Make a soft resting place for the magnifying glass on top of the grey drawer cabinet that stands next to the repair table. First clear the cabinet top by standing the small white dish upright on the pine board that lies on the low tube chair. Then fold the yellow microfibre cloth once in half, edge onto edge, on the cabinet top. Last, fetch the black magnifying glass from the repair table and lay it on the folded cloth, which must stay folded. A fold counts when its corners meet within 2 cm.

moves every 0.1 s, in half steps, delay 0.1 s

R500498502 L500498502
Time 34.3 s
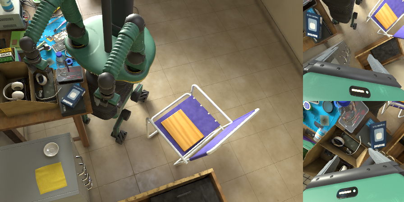C562 R386823448500600500591500458110e417731515 L479811398500600500591500458110e506732470

R502492502 L500492502
R502478502e500482500 L502478502e500482500
R502460502e500464500 L502460502e500464500
R500450502e500454498 L502450502e500454500
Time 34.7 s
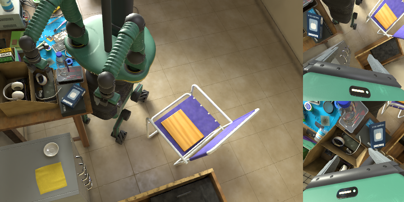C562 R386820448500600500591500458110e418730516 L479808398500600500591500458110e506731470

R500448502e500456500 L500448502e500456498
R500452500e500458500 L500452502e500458498
R500464502e498460498 L500464502e498458498
R502482502e498472496 L500480502e498472498
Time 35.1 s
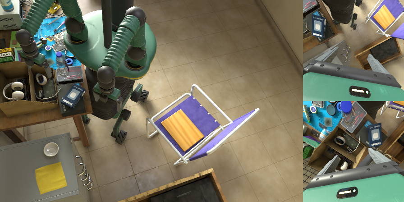C562 R386810448500600500591500458110e418721516 L479798398500600500591500458110e507721470

hold
L502498502
hold
hold
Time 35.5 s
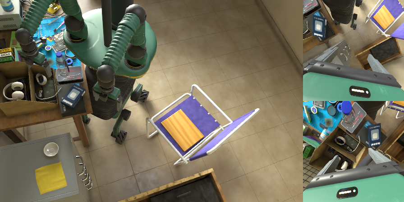C562 R386809448500600500591500458110e417717515 L479797398500600500591500458110e506718470

hold
R500496502 B501503499
B504514495
B509529490
B512541487
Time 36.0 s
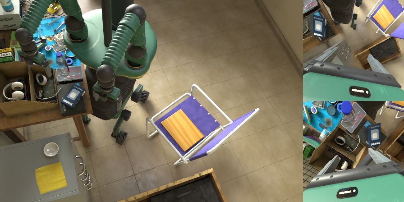C562 R386809448501600500590499457110e419717514 L479796397501600500591499458110e508718468

B514547485
B514546485
B512539487
B508526491
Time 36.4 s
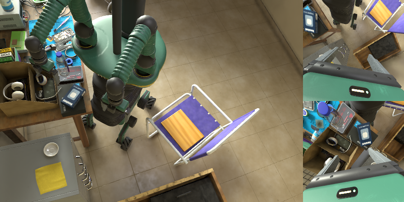C562 R400808436500600501589500454110e434717503 L491797381500600501589501454110e521718453

B504510496
hold
hold
hold
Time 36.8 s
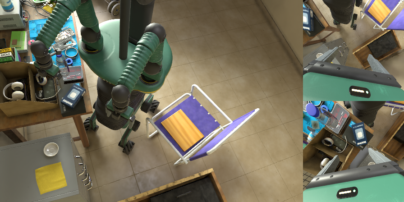C562 R404808433500600501588501452110e439717499 L494797377500600501588501452110e525718448

hold
hold
hold
hold
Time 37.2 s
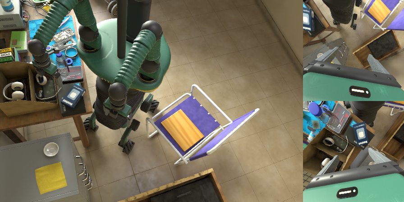C562 R403809433500600500588500452110e439717499 L493797377500600500588500452110e525718448

hold
hold
hold
L460522495496506504500
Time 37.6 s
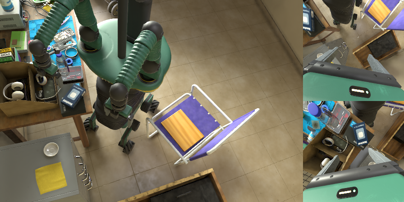C562 R403809433500600500588500452110e439717499 L493797377500600500588500452110e525718448

L420548491491510507500
L401560487491514507500
L399560487489514507500
L399560487489514509500
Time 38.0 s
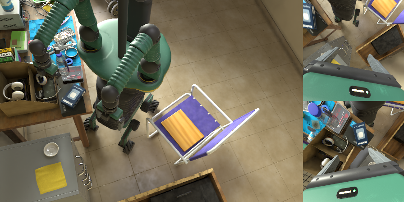C562 R403809433500600500588500452110e439717499 L480805375497600497585501447110e521719443

L399558487489514509500
L399558487489514509500
L401558487489514511500
L399558487489514511500
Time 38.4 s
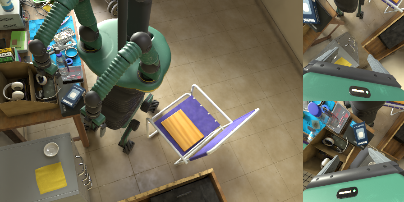C562 R403809433500600500588500452110e439717499 L459818372491599491579501439110e512723435

L399558487487514511500
L399558487487514509500
L401558489489514509500
L401558487489514511500
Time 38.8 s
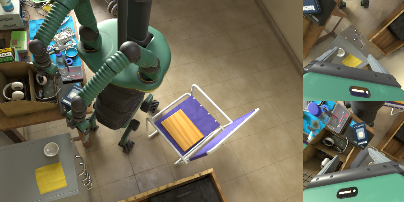C562 R403809433500600500588500452110e439717499 L438831369484598485572501431110e501731427

L399558487489514511500
L401560487487514511500
L405562485489514509500
L423568485491510507500
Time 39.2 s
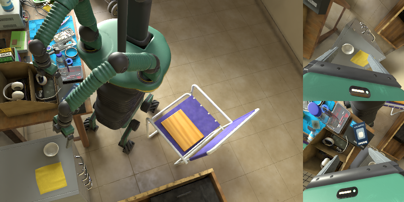C562 R403809433500600500588500452110e439717499 L417845367477595481565501424110e488743421

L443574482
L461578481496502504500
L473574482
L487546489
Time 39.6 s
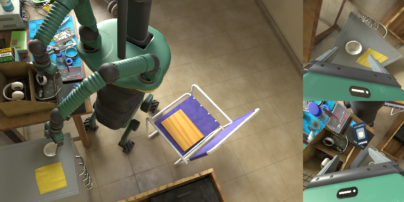C562 R403809433500600500588500452110e439717499 L403860363474594479562500421110e478758416

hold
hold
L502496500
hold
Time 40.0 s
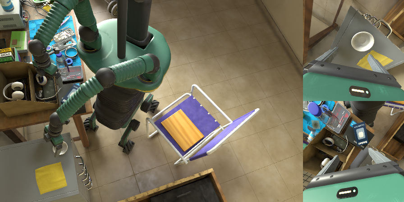C562 R403809433500600500588500452110e439717499 L401867362473594478561500421110e476763415

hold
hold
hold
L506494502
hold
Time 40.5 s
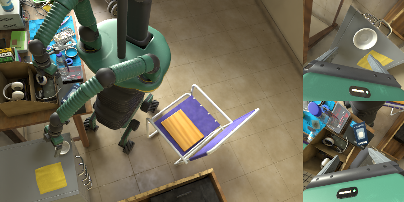C562 R403809433500600500588500452110e439717499 L401867361473594478561500421110e476763415

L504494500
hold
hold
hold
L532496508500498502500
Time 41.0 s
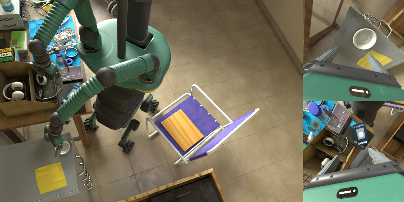C562 R403809433500600500588500452110e439717499 L402866361473594478561500421110e476763415

L561496514500496502500
L571500515500494500500
L561508512500494500497
L536524504
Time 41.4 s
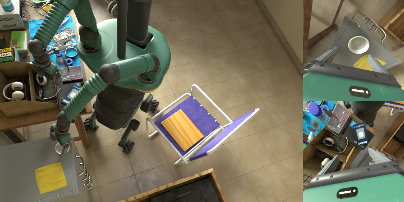C562 R403809433500600500588500452110e439717499 L411867364472593477563500423110e481755416

L510536497502498498495
L495544492
L493540491500500500500
L496522496
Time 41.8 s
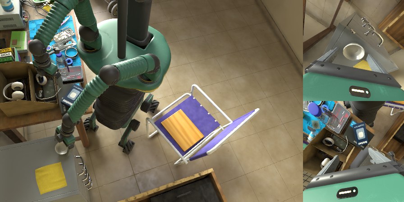C562 R403809433500600500588500452110e439717499 L415874363474594478565500424104e480758414

L500506500
hold
L500496500500500500492
hold
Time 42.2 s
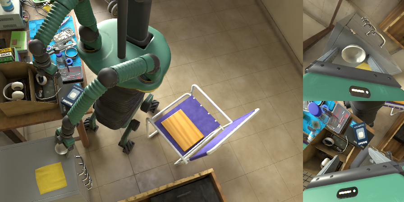C562 R403809433500600500588500452110e439717499 L414877362473594477565500424104e479761414

L502496502500500500492
hold
L502496502500500500492
L502496500
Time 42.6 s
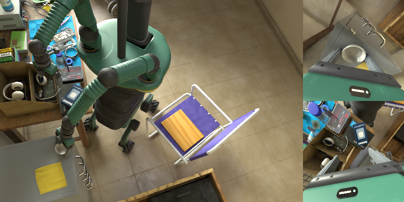C562 R403809433500600500588500452110e439717499 L414877363473594477565500424082e479761414

L502498500500500500492
hold
L502494500
L502474500
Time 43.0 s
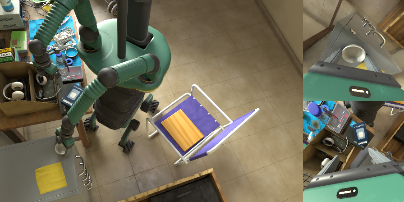C562 R403809433500600500588500452110e439717499 L414877362473594477565500424079e479761414

L502450500500500502492
L502436502
L502440502500500500500
L502462502
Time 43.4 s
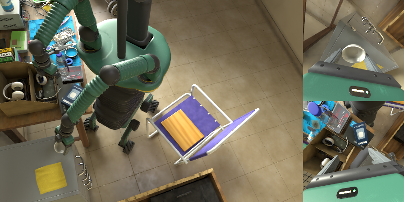C562 R403809433500600500588500452110e439717499 L414869362473593477565500424079e481756415

L502484500
hold
hold
hold
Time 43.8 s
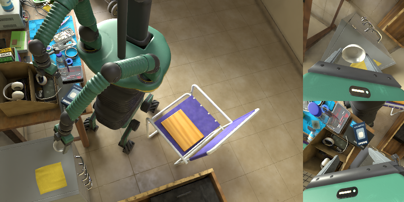C562 R403809433500600500588500452110e439717499 L414865362473594477565500424079e483753416

L547494491500488500500
L594490480500476500500
L618488478500470500500
L620488476500468500500
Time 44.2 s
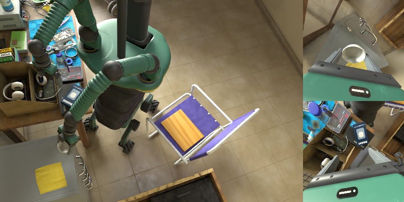C562 R402809433500600500588500452110e439717499 L423864360475594475571500430079e486749416

L616488476500468500500
L616490476500468498500
L616492480500468498500
L618494482500468498500
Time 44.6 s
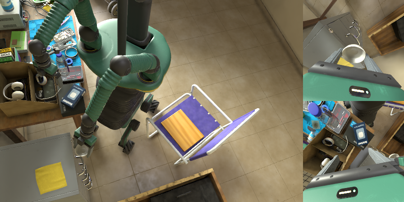C562 R403809433500600500588500452110e439717499 L447862355481593470585500448079e494741418

L617498488500470500500
R502500496498498500489 L619502490500468500500
R496514466490490501500 L619508496502468498500
R491530433482480503484 L616512502502470498500
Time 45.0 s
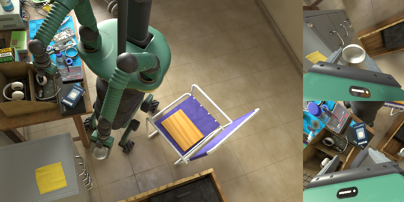C562 R403809433500600500588500453103e439717499 L472862352488593466595500469079e501736418

R488538417478474502500 L614518506500472500500
R490538413476474502489 L614522510500474500500
R490536415476474502500 L613526516500474498500
R490536415476474502490 L611528522500474498500
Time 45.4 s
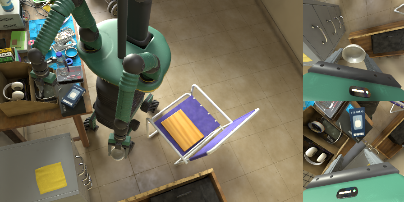C562 R401816417500599486595495468076e435719491 L496866353496594465599501489079e508735416

R488536415474474502500 L609532525500474500500
R488536415474474502491 L606534527500474500500
R490536415474474502500 L606536529500474500500
R490536415474476502492 L606536531500474500500
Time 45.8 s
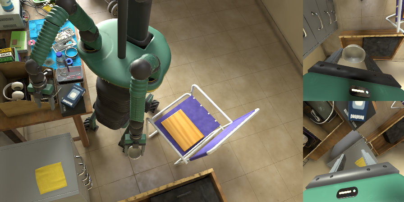C562 R398825399504596471599492487057e428723481 L519874357503594465600500508079e516737410

R488536415474476502500 L604540535500474498500
R488536415474474502491 L602542537500474498500
R488536417474474500500 L600542539500474500500
R490534417474474500492 L597544543500474500500
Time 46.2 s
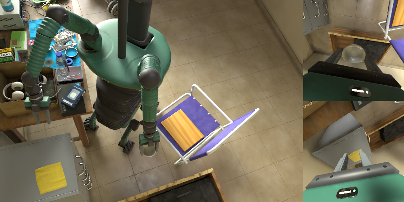C562 R396833381509589456600493507040e417731472 L541883364509594466596500527079e526743403

R492534417474474502500 L593548548500474500500
R494536417474474502492 L591550550498474500500
R497540422474476502500 L587552554500474498500e556558472
R501544428478480500500 L582554556500476498500e556562476
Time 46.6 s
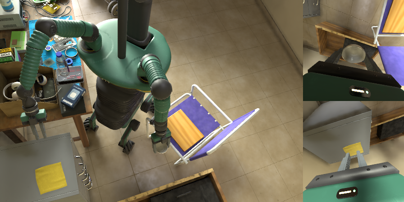C562 R395842363519581445596496527024e404744464 L561894373515594468589501545079e540752396

R502546436486488501500 L580556560500476500500e561566480
R508546444 L578558561500476500500e569570489
R511546451496500500500 L574560565500478500500e569572495
R515548453 L570562567500478500500
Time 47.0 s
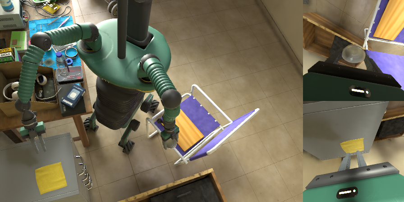C562 R396853348524576440593500537024e398763453 L580908387521594473579500562079e558770392

R515550455 L563562570500478500500
R515552457 L559562574500478498500
R515552457 L557564574500478498500
R517548461 L557564574500478500500
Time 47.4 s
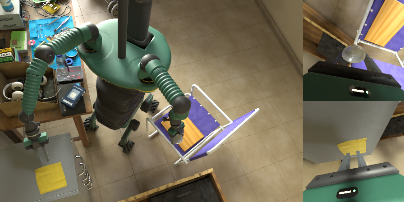C562 R398863339524576439593499537024e401773447 L592921400525594476569500572079e569782394

R510530477 L557564574500478500500
R505510492 L557564574500478500500
L557564576500478500500
L555564576500478500500
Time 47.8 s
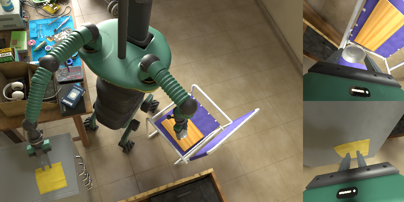C562 R401870334524575439593500536024e404783442 L605936415529594480557500582079e581798402

L551568574500478498500
R498496502 L547572571500478498500
L540578567500480500500
L532584562500484500500
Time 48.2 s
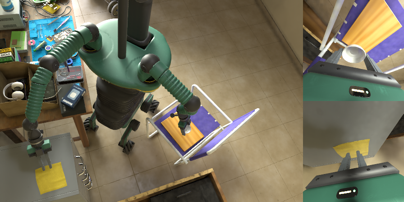C562 R401870333524575439593500536024e404783442 L616951430532594485543500590079e590814414

L522590560500488498500
L514592555500490498500
L511590545500490500500
L508586535500492500500
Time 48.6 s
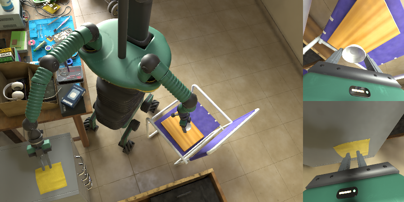C562 R401870333524575439593500536024e404783442 L621974444533594488533500594079e590837432

L505578520
L501566510
L500536502
hold
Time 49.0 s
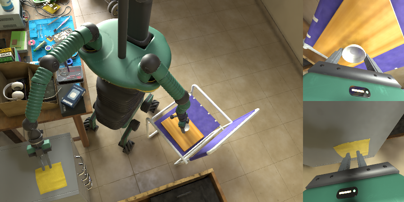C562 R401870333524575439593500536024e404783442 L622989448533594489530500595079e584849442

hold
hold
hold
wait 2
R500494504 L498498500
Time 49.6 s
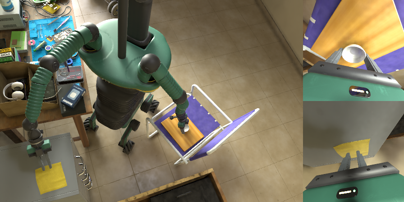C562 R401870333524575439593500536024e404783442 L622990447533594489530500595079e582851444

R500492504
hold
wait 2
L498498502
L498504502
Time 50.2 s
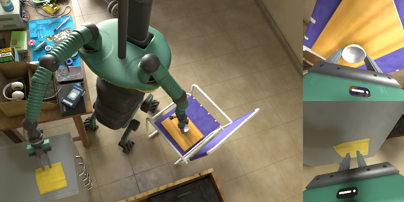C562 R401870334524575439593500536024e404782443 L622990447533594489531500595079e582851443

L500508500
L500508500
L502508500
L500496500
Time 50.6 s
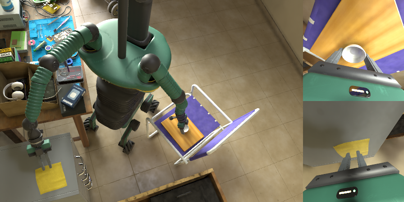C562 R401870334524575439593500536024e404782443 L622992447533594489531500595079e580853445

hold
hold
L500498502
hold
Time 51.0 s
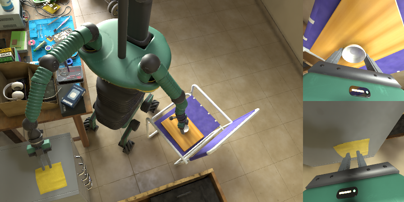C562 R401870334524575439593500536024e404782443 L622992447533594489531500595079e580853445

hold
L500498502500500500521
hold
hold
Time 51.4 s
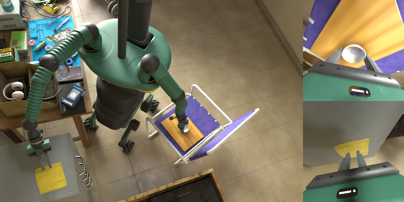C562 R401870334524575439593500536024e404782443 L622992447533594489531500595086e580853445

L500496500
hold
L490470501
L480434503
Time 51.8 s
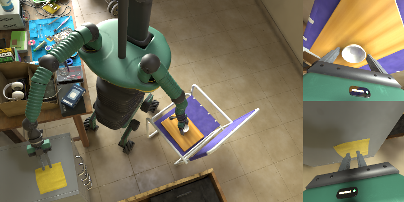C562 R401870334524575439593500536024e404782443 L622992447533594489530500595100e580853445

L480406493500510500503
L486398473500524500497
R500504504502502500500 L493396457500534500500
R498516506506502502500 L497396450500538500495
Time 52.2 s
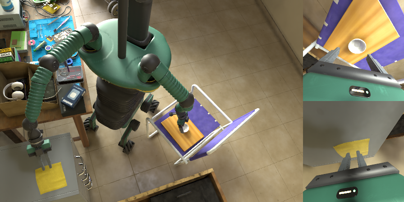C562 R401870334524575439593500536024e404782443 L618973444533594486541499591097e589837431

R498524504508502503500 L494398445498540502500
R498526504508504503500 L486400443498540502497
R500524504 L476406440500540500500
R498518504 L468412438500540500500
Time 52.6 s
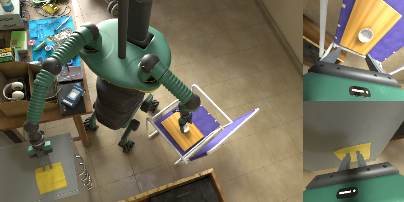C562 R401875334521579442594499534024e407786441 L616952432527594477565500576093e592819419

R498512504 L458416437500540502500
R500504504 L452418435498540502495
R499500512500494502500 L448420432498540500500
R496500524502484502500 L447422432498540500497
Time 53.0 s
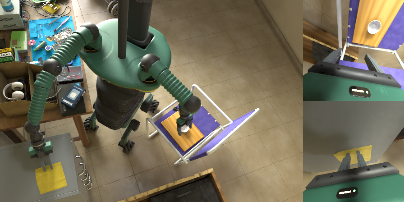C562 R401877334521579442594500534024e407787440 L608935419520594471583500555088e587803407

R494500534504478500500 L446422434500540500500
R493502538504476500500 L446422434500540500500
R493502540506476502500 L446422434500540502500
R495502540508476505500 L444422434500540502495
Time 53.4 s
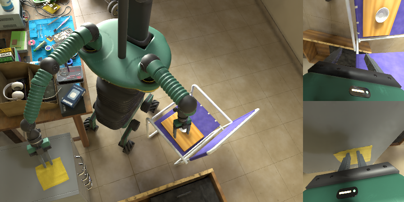C562 R399877340529580447588500548024e403788442 L596919405511594467596499529085e576787398

R495502542510474507500 L442422436500540502500
R493502542512474507500 L440426438498540500500
R493502542513474509500 L438428440498540500500
R493502542513474511500 L436430441500540500495
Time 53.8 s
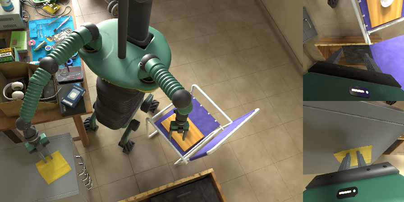C562 R398878349534586460576500565024e402788443 L583902390500594465600499497080e562765396

R493502542513474513500 L434434445500540502500e445430512
R495502542515474515500 L429436449500540502497e449436519
R495504542517474519500 L425438449500540500500
R495504544517474521500 L421440451500540500497
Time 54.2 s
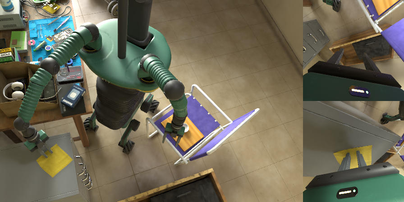C562 R397878356531591473565500576024e404788442 L570890380491594466596500472072e553754398

R495504544517474521500 L417442452500540502500
R493504544518474523500 L413444454500538502500
R494504534515480519500 L409448456500538500500
L405450457500538500495
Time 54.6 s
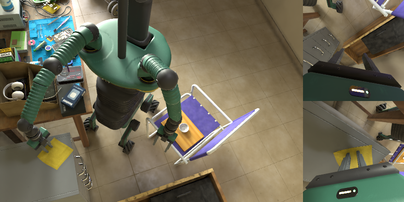C562 R396878363520597488550500587024e408784440 L552879369481594470584500446069e544742404

R499502508 L400452461500538500500
L398456465500538500497
L396460469500538502500
L396462469500536502500
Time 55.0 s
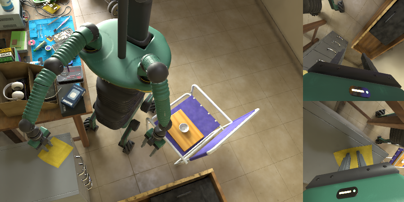C562 R396879364518598490548500588024e410783439 L532870361474594477566499425061e532736409

L394464471500536500500
L394466471500536500495
R500502506500500500500 L394466471500536500500
L394466473500536502497
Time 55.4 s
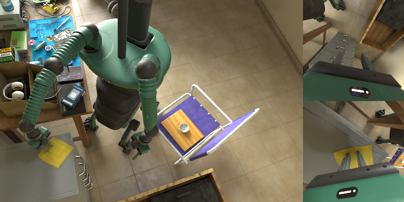C562 R396879364518598490548500588024e410783439 L510863354469594485544500410056e521736411

L393468475500538502500
L393470475498538500497
L391476479498538500500
L389482482500538502496
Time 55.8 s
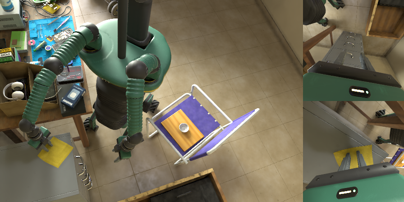C562 R396879364517598490548500588024e410783439 L487857349466594494518500402050e511738411

L389492488500536502500e461536481
L388500494500532500494e461540481
L388508500498530500500
L389516504498530502495
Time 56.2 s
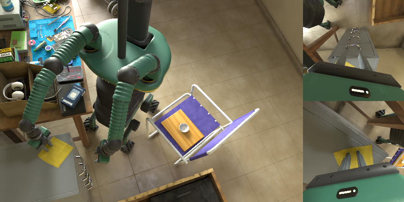C562 R396879364517598490548500588024e410782439 L463856346466594503492501400040e502746408

L391524511498528502500
L393530515500526500495
L394534519500526500500
L394538519498526502494
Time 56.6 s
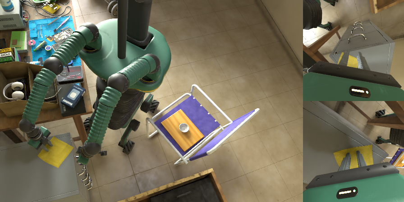C562 R396879364517598490548500588024e410782439 L441862348468594511471501404030e491758405

L397538517498526502500
L397538515498524502500
L423528515500518502500
L463514510
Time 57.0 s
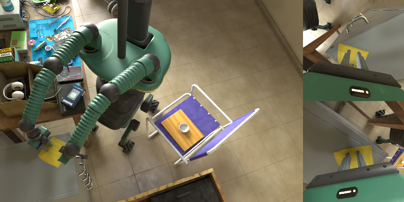C562 R396879364518598490548500588024e410782439 L419870352471594516454501411024e481778403

hold
hold
hold
hold
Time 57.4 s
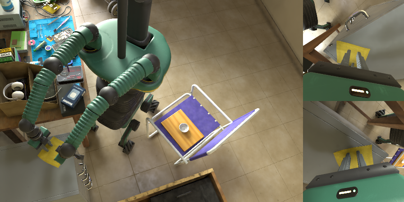C562 R396879365518598490548500588024e410782439 L417871352470594517453500412024e480784403

hold
hold
L504498504
hold
hold
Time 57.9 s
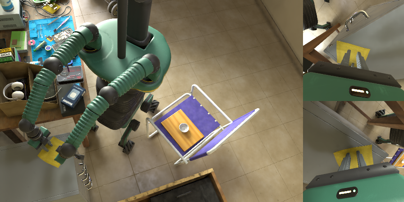C562 R396879365518598490548500588024e410782439 L417871353470594517453500412024e480784403

L500498502
L500508506498498500500
L499522510498496500500
L499526512500496500500
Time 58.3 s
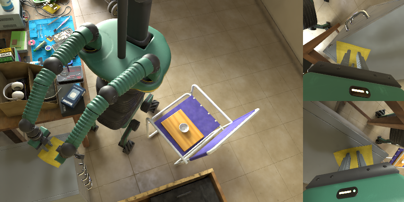C562 R396879365518598490548500588024e410782439 L417873353470594516454500411024e480783404

L501526508500496500500
L502514504
hold
L500498502
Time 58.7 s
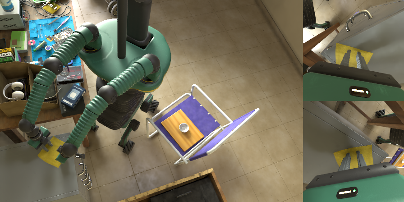C562 R396879365518598490548500588024e410782439 L416878354469594515456500410024e479784404

hold
hold
L502502502
R502504504 L502504502
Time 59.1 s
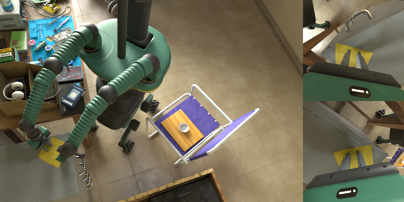C562 R396879365518598490548500588024e410782439 L416878354469594515456500410024e479784404

L502504502
L502502502
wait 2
L502504502
R502506504500500500494 L502504502500500500494
hold
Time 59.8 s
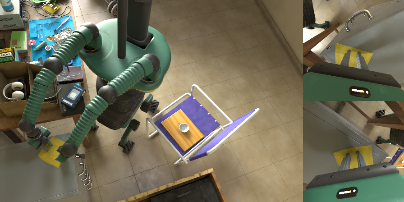C562 R396879365517598490548500588023e410782439 L416878354469594515456499410024e479784404

hold
R500506502
R500506502500500500496 L502504502502500500496
hold
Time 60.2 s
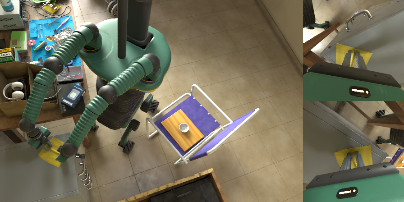C562 R396879365517598490548500588014e410782439 L416878354469594515456499410014e479784404

hold
hold
R500506502502500500495 L502504500500500498495
hold
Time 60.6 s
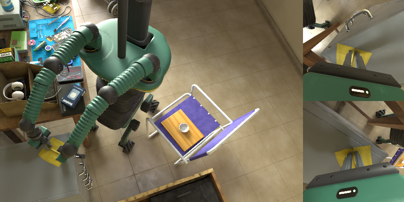C562 R396879365517598490548500588009e410782439 L416878354469594515456500410009e479785404

R502506502500500500500 L502504502500500500500
hold
R500506502500500500497 L502504502500500500497
hold
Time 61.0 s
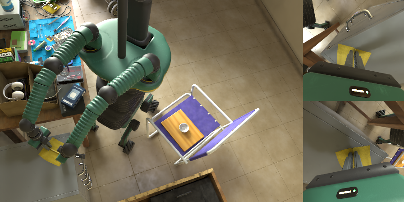C562 R396879365517598490548500588003e410782439 L416878354469594515456500410003e479785404

R502506502500500500505 L502504502500500500505
hold
R502506502500500500495 L502504502500500498495
hold
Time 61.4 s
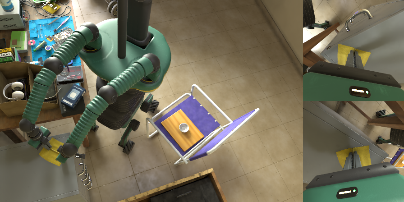C562 R396879365517598490548500588003e410782439 L416878354469594515456499410005e479784404

hold
hold
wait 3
R502506504e482516505
Re473522510
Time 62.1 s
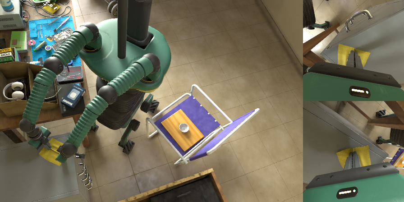C562 R396879365517598490548501588002e410782439 L416878354470594515456500410002e478785404

Re473524510
Re467524512
Re459532517
R498506502500500498500e469536514
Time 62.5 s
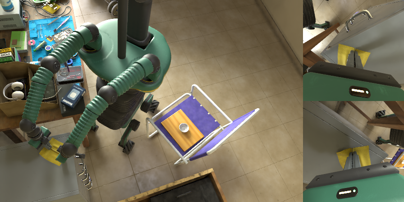C562 R396879365517598490548500588002e405784442 L416878354470594515456500410002e478785404

Re479534509
R498500502500500500500e481520513 L500500500500500502500
R500480500492500505500e473480520 L500478496492502505500
R498458496483500509500e468444534 L499458492485506509500
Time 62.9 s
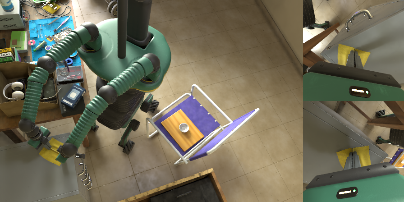C562 R396878365517598490548501588002e400788445 L416878354469594514455499410002e479784404

R498446496479506513500 L499448488479510513500
R502454494477510514500 L499454484475514514500
R501464488475514516500 L498464476473516516500
R499470484473518518500 L494470472473518516500
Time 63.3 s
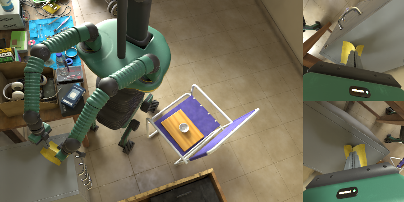C562 R395870363507596474551519584002e394774452 L415869351461592502449480416002e480771407

R501474484473520518500 L492474469473518516500
R503476484475520518500 L492474469473520518500
R501478482479522521500 L490478467477522520500
R502480478481524521500 L489480461481524521500
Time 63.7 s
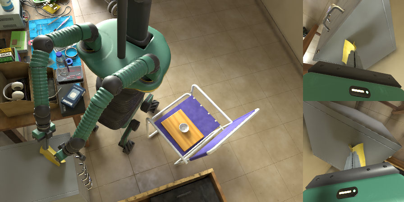C562 R395865359487589455559543568002e405757452 L412864343447585491441456432002e486764405

R502484476483526519500 L487486459483526519500
R502486474483530519500e621492454 L485488457483528519500
R500486474483530521500 L485488459483528521500
R500486476485528521500 L486488463485526519500
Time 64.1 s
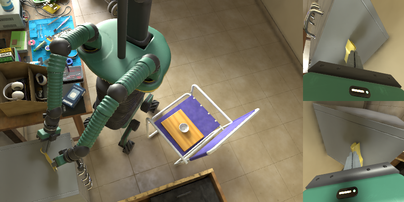C562 R395863354470581450564557552002e423753446 L410862336437577493436443448002e491770399

R501488484491518513500 L494492478491514513500
L499496492496504506500
R498498504498502502500
hold
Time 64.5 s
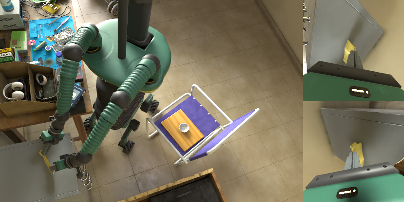C562 R395861351459575449564564542002e437755441 L408861331431572495436436457002e494777395

R500498504
hold
hold
hold
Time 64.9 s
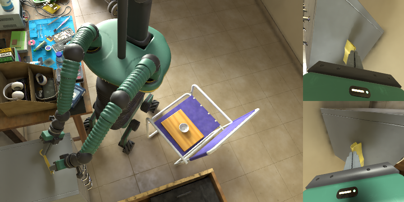C562 R395861351458575449564564542002e438755441 L408861331431572495436436457002e494777395

hold
hold
hold
hold
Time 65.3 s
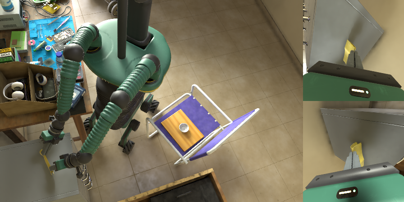C562 R395861351458575449564564542002e438755441 L408861331431572495436436457002e494777395

hold
hold
hold
hold
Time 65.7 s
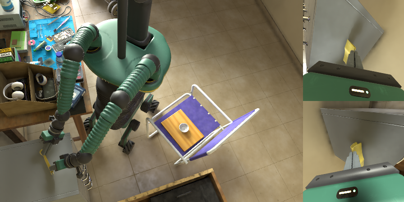C562 R395861351458575449564564542002e438755441 L408861331431572495436436457002e494777395

hold
R517506515 L519506515
R536518529e534500498 L538516529
R546524535e524500498 L548520535
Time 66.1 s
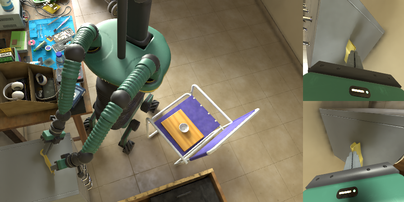C562 R397863352459575449564564542002e440755441 L410862333431572494437436457002e495776395

R546526535e504500498 L546522533
R542530531e500506496 L542530529
R538536529 L540536529
R534542526 L536540527
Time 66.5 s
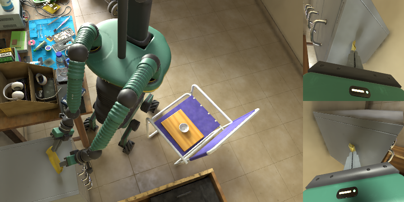C562 R406869359458575449564565542002e443755441 L420869339431572494437435457002e502770393

R529540522e495522488 L531538522
R517524515 L517524513
R505508508500500500514 L506508506500502500515
R500498504500500500508 L500498504500500500508
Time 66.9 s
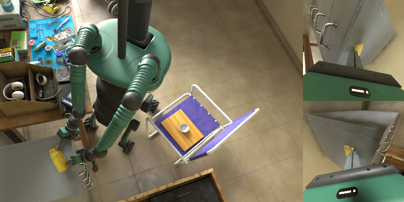C562 R411876362458575449564565542002e443758439 L425876343431572495437436457002e507771390

hold
hold
hold
hold
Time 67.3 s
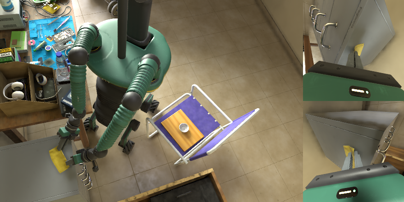C562 R412876362458575449564565542010e443758439 L425876343431572495437436457003e507771390

hold
hold
R502496504 L502494504
R509488511 L511486509
R519476515502500498524e497478512 L519476515500500498524e516476503
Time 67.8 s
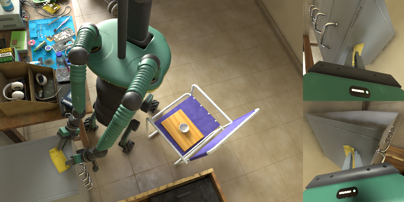C562 R412876362458575449564564542010e443758439 L425875343431572495437436457010e507771390

R515458515509500489500 L517460515507502488500e483462521
R505446508513500479540 L507444509515502479540e443460538
R500438502516500471529e425458537 L498436504520500471536e429470543
R498438500518500471500 L496438504518500471500
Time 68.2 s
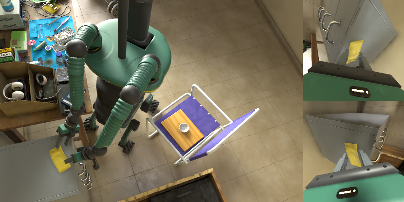C562 R415865364468583455571552547059e437748446 L428865345440580502429448452053e501762397

R498458502513498481500 L498458502511500481500
hold
hold
hold
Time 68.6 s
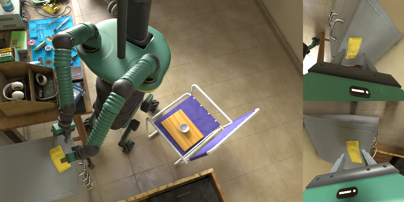C562 R414860364475588460575544550060e427747449 L428860345447584506425456450060e497761399

R500496502
R487480511503504492500 L506494502
R468452524507512478500 L518486505
R456430533510516469500 L526480506
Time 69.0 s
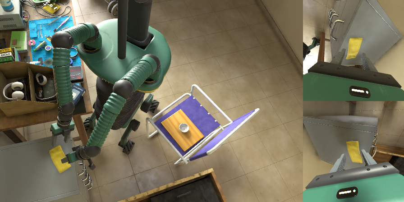C562 R413858365478590462578540549060e425746450 L429860345447584506425456450060e497761399

R451420537512516465500 L530480508
R455422541514516465500 L530482508500500498500
R459426545514516465500 L530482506
R460432555514518469500 L530480506
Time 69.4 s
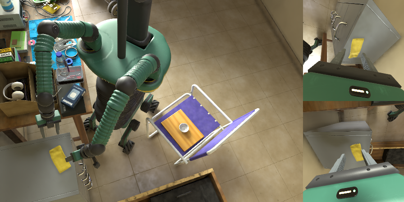C562 R403843373496596472590516541060e409743462 L435856346447585505425456450060e500756401

R459434567514524477500 L532482506
R462440582513530485500 L532482506
R465448596515532493500 L532482506
R469454606514534499500 L532480506
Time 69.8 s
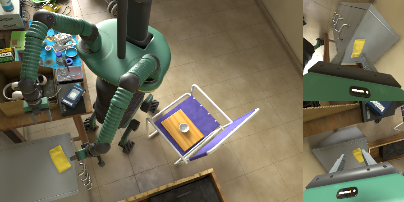C562 R395830388506598480597499524060e403738473 L441853346447585505425457450060e504751402

R470458612516536501500e528454560 L532480506
R472460614516536501500 L532480504
R472464614516534499500 L530482504
R474468615516534499500 L530482506
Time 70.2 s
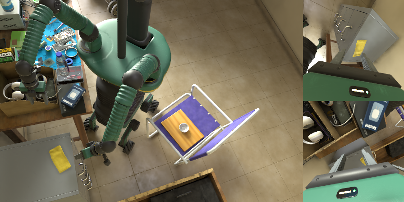C562 R388821413501600490600498496060e413725489 L448849347447585505425457450060e508746404

R474470616516536499500 L532482506
R474472616516536499500 L532482504
R476474617514536497500 L530482506
R476480617514538495500 L530482506
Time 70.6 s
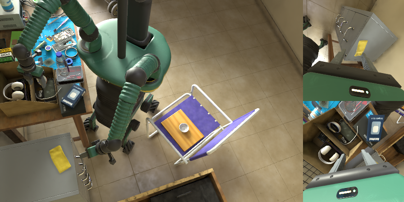C562 R383816437501600499596499471060e423720498 L454846348447585505425457450060e511743406

R476482617513538493500 L530482506
R474484615513538493500 L530482504
R476488615513538493500 L530482504
R476492617513538493500 L532482506
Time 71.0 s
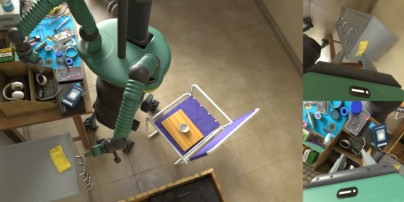C562 R378813457506600505586498449060e429718502 L460843349447585505425457450060e513741407

R476492617511540493500 L532480506
R478494615511540493500 L530482506
R482500611513538493500 L530482504
R491510606510538495506 L530482504
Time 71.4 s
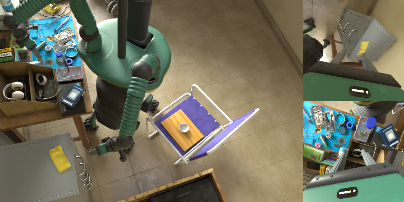C562 R373813481514599509568498427060e431717505 L466839350447585505425457450060e516738409

R501522596508538495500 L530482506
R512538587506540496503 L532482506
R523552578504540498500 L532482504
R534564566502540500506 L532482504
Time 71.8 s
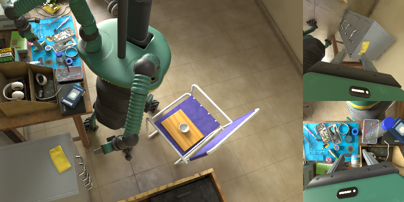C562 R374819500520598509544499410068e429718507 L472836350447585505425457450060e519735411

R538572557502540502500 L532482504e520492507
R539578549502534502500 L532482506
R535582539500524500500 L532480506
R530586526500514500500e458512523 L530482504
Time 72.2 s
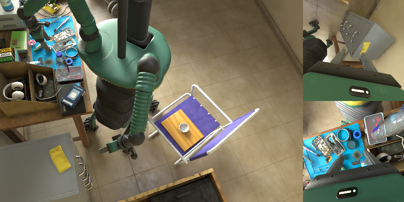C562 R382836511522597504519500402074e427718510 L479833351447585505425457450060e523733413

R525586516e448516523 L530482504
R523586510502500502505e442522520 L530482506
R522586505e435528516 L532482504
R516568503500500502500 L524486504
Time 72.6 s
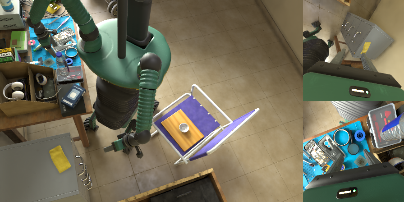C562 R387855514522597504515500401079e416722515 L485829352447585505425457450060e525731415

R508530501500500502497 L512492503
R504504500
hold
hold
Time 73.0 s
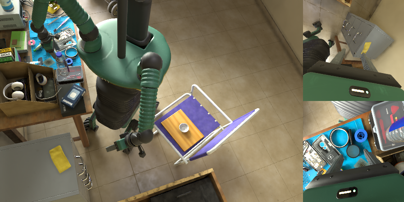C562 R388862514522597504515500401076e409725516 L487828352447585506425457450060e526731416

hold
L502496502
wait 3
R504518502500502500503
R508538503500506500496
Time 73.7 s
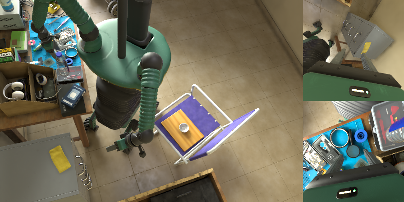C562 R388862514522598504515500401076e409725516 L487828352447585506425457450060e526731416

R510548503500508500500
R510544505500506500500
R508528503
hold
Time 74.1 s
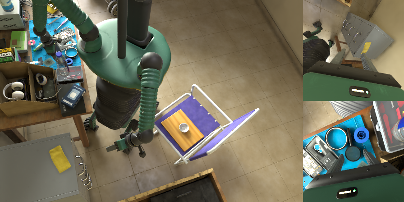C562 R390871515522597503511500401072e400731517 L487828352447585506425457450060e526731416

hold
R502496502500500502494
hold
R500496500500500500494
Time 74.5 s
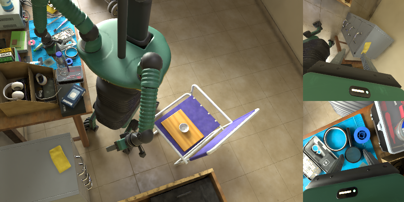C562 R390872515522598503511500401066e399731517 L487828352447585506425457450060e526731416

hold
R502498500500500500494
hold
R500494502500500500494
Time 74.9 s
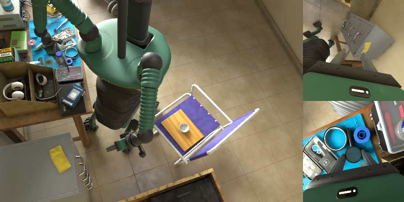C562 R390872515522598503511501401061e399731517 L487828352447585506425457450060e526731416

R496472502
R490450499
R488438499
R490442499
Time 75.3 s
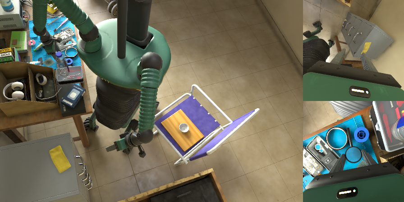C562 R389867515522598503511501401061e404728517 L487828352447585506425457450060e526731416

R496462500
hold
hold
hold
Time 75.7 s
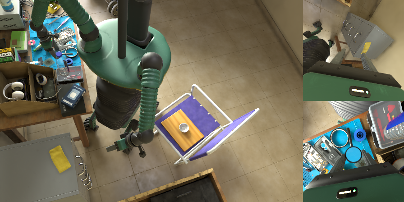C562 R387859515522598503511501401061e410724516 L487828352447585506425457450060e526731416

hold
hold
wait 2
R492454499
R482410499
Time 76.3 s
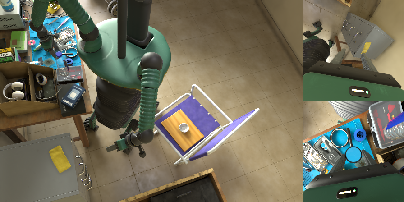C562 R387859515522597503511501401061e413723515 L487828352447585506425457450060e526731416

R478388495
R477390488498502500500
R471394478498506498500
R468398468498510498500
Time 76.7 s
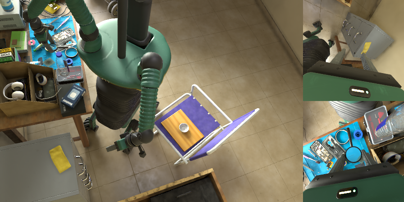C562 R383840513521598503510501401061e425719512 L487828352447585506425457450060e526731416

R465402457500514498500
R463408449500518498500
R464414437498520500500
R469422428498520500500
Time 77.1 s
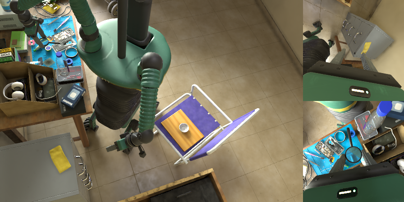C562 R375819505522598501500501400061e430718509 L487828352447585506425457450060e526731416

R480434414498520500500
R491448403500522498500
R503468396498522500500
R511484393498522500500
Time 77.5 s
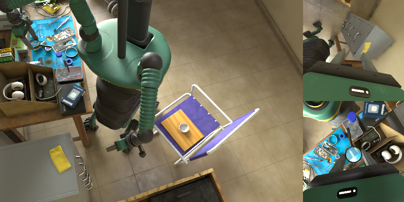C562 R370806487522598498485501401061e429718507 L487828352447585506425457450060e526731416

R517494391498522500500
R521500391498520500500
R523504391498520502500e479506487
R523506391498520500500
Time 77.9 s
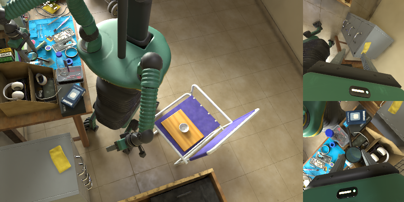C562 R373804464521598495470501405061e426719504 L487828352447585506425457450060e526731416

R523510391498520500500
R523514391498520500500
R523518393498520502500
R525522395496520502500
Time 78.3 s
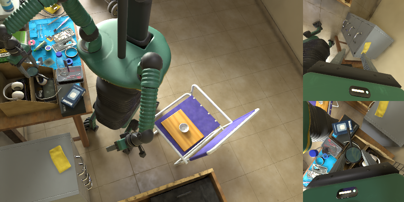C562 R378807441520598492457502410061e419721499 L487828352447585506425457450060e526731416

R525526395496520502500
R523528395498520502500
R523532397498518500500
R523536399498518500500
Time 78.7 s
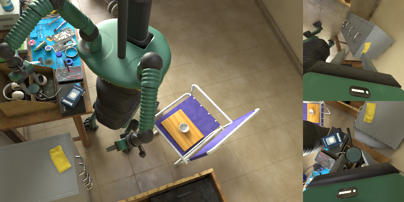C562 R383813419518598489444501417061e412726490 L487828352447585505425457450060e526731416

R525540399498518502500
R525540401498520502500
R525542403496520502500
R527546404496518502500
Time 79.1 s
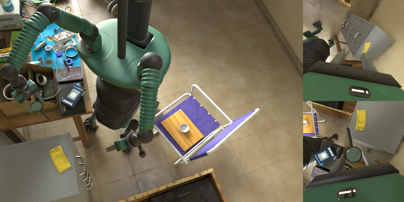C562 R388821398517598487434502425061e408734476 L487828352447585505425457450060e526730416

R528552408498518502500e495556429
R532558414498518502500
R533566422498514502500
R537572430498510502500
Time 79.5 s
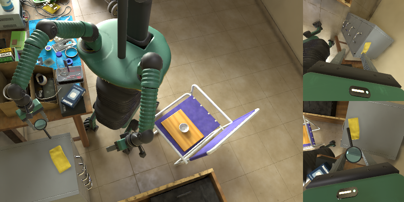C562 R394833378515598485424501435061e407745461 L487828352447585506425457450060e526730417

R538578436498510502500
R540582443498510502500
R542582445498508502500
R539584451498508502500
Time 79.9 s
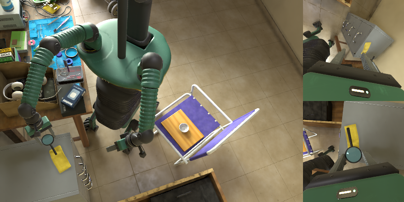C562 R402849364513598484420501441061e410758448 L487828352447585506425457450060e526730417

R531580464
R517576479496502500500
R507570490496502500500
R500564500
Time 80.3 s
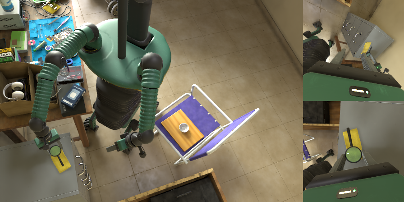C562 R409866356513598483417501444061e414772440 L488828352447585506425457450060e526730417

R498538504
hold
hold
hold
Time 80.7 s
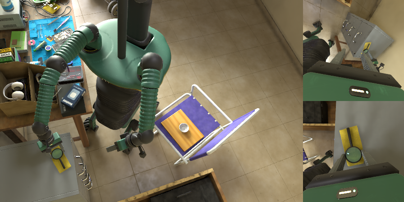C562 R409876355512598482417500444061e414777438 L487828352447585506425457450060e526730417

hold
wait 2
R498496502
hold
hold
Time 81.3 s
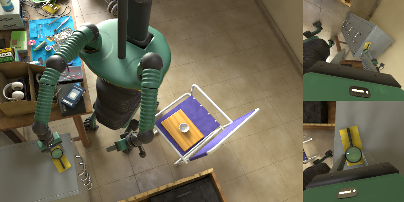C562 R409875355512598482417500444061e414777438 L488828352447585506425457450060e526730416

hold
R500500504
R500504504
R500508504
R500508502
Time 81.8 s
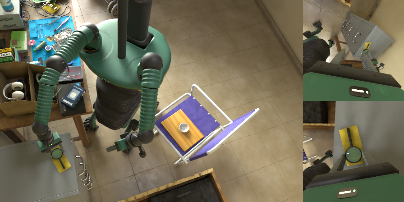C562 R409876355512598482417500444061e414777438 L488828352447585506425457450060e526730416

R500508502
R500508502
R500496502
R500496504
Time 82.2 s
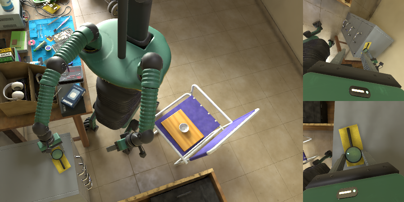C562 R409878355513597481417500444061e414779438 L488828352447585506425457450060e526730416

hold
hold
hold
hold
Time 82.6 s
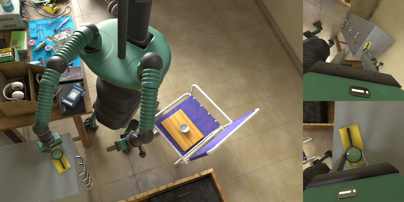C562 R409878355512598482417500444061e414778438 L488828352447585506425457450060e526731416

R500498502500500500514
R500498502500500500511
hold
R500496504
hold
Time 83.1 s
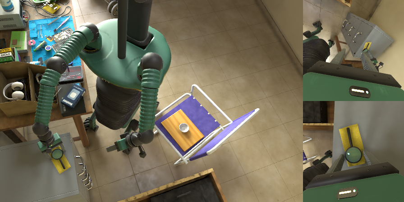C562 R409878355512598482417500444072e414778438 L488828352447585506425457450060e526730416

R498478506
R493452510
R491436517
R492432524500500500505
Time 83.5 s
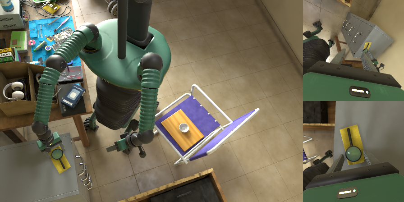C562 R408872356512598482417500444072e414771440 L487828352447585506425457450060e526730416

R494430536
R496426552
R497426566
R499428572
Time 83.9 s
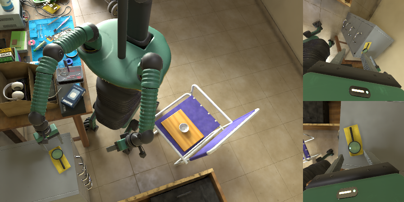C562 R407859363512598481417499444077e413759446 L487828352447585506425457450060e526731416

R499430576
R499432576502498498503
R499432576
R499432576e508444565
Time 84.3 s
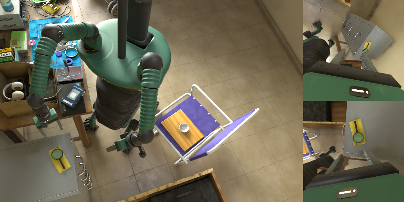C562 R407845378512597481417499444078e414742459 L488828352447585506425457450060e526731416

R500448558502500500500e507462549
R500474528
hold
hold
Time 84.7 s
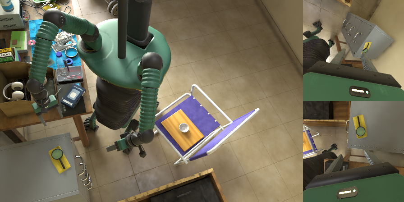C562 R407835389512597481417499444080e416733470 L488828352447585506425457450060e526731416

R500498502
hold
hold
hold
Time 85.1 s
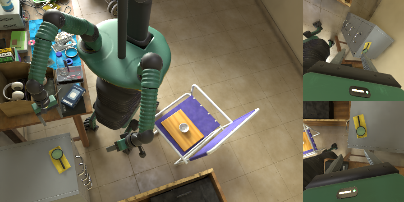C562 R407835389512598482417500444080e415733470 L487828352447585506425457450060e526731416

hold
hold
hold
hold
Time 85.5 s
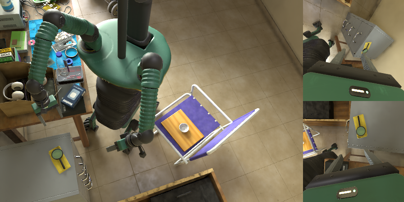C562 R407835389512598482417500444080e415733470 L487828352447585506425457450060e526731416

hold
hold
hold
hold
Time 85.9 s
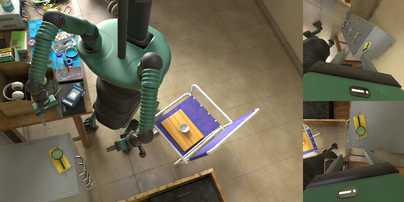C562 R407835389512598482417500444080e415733470 L487828352447585506425457450060e526731416

done
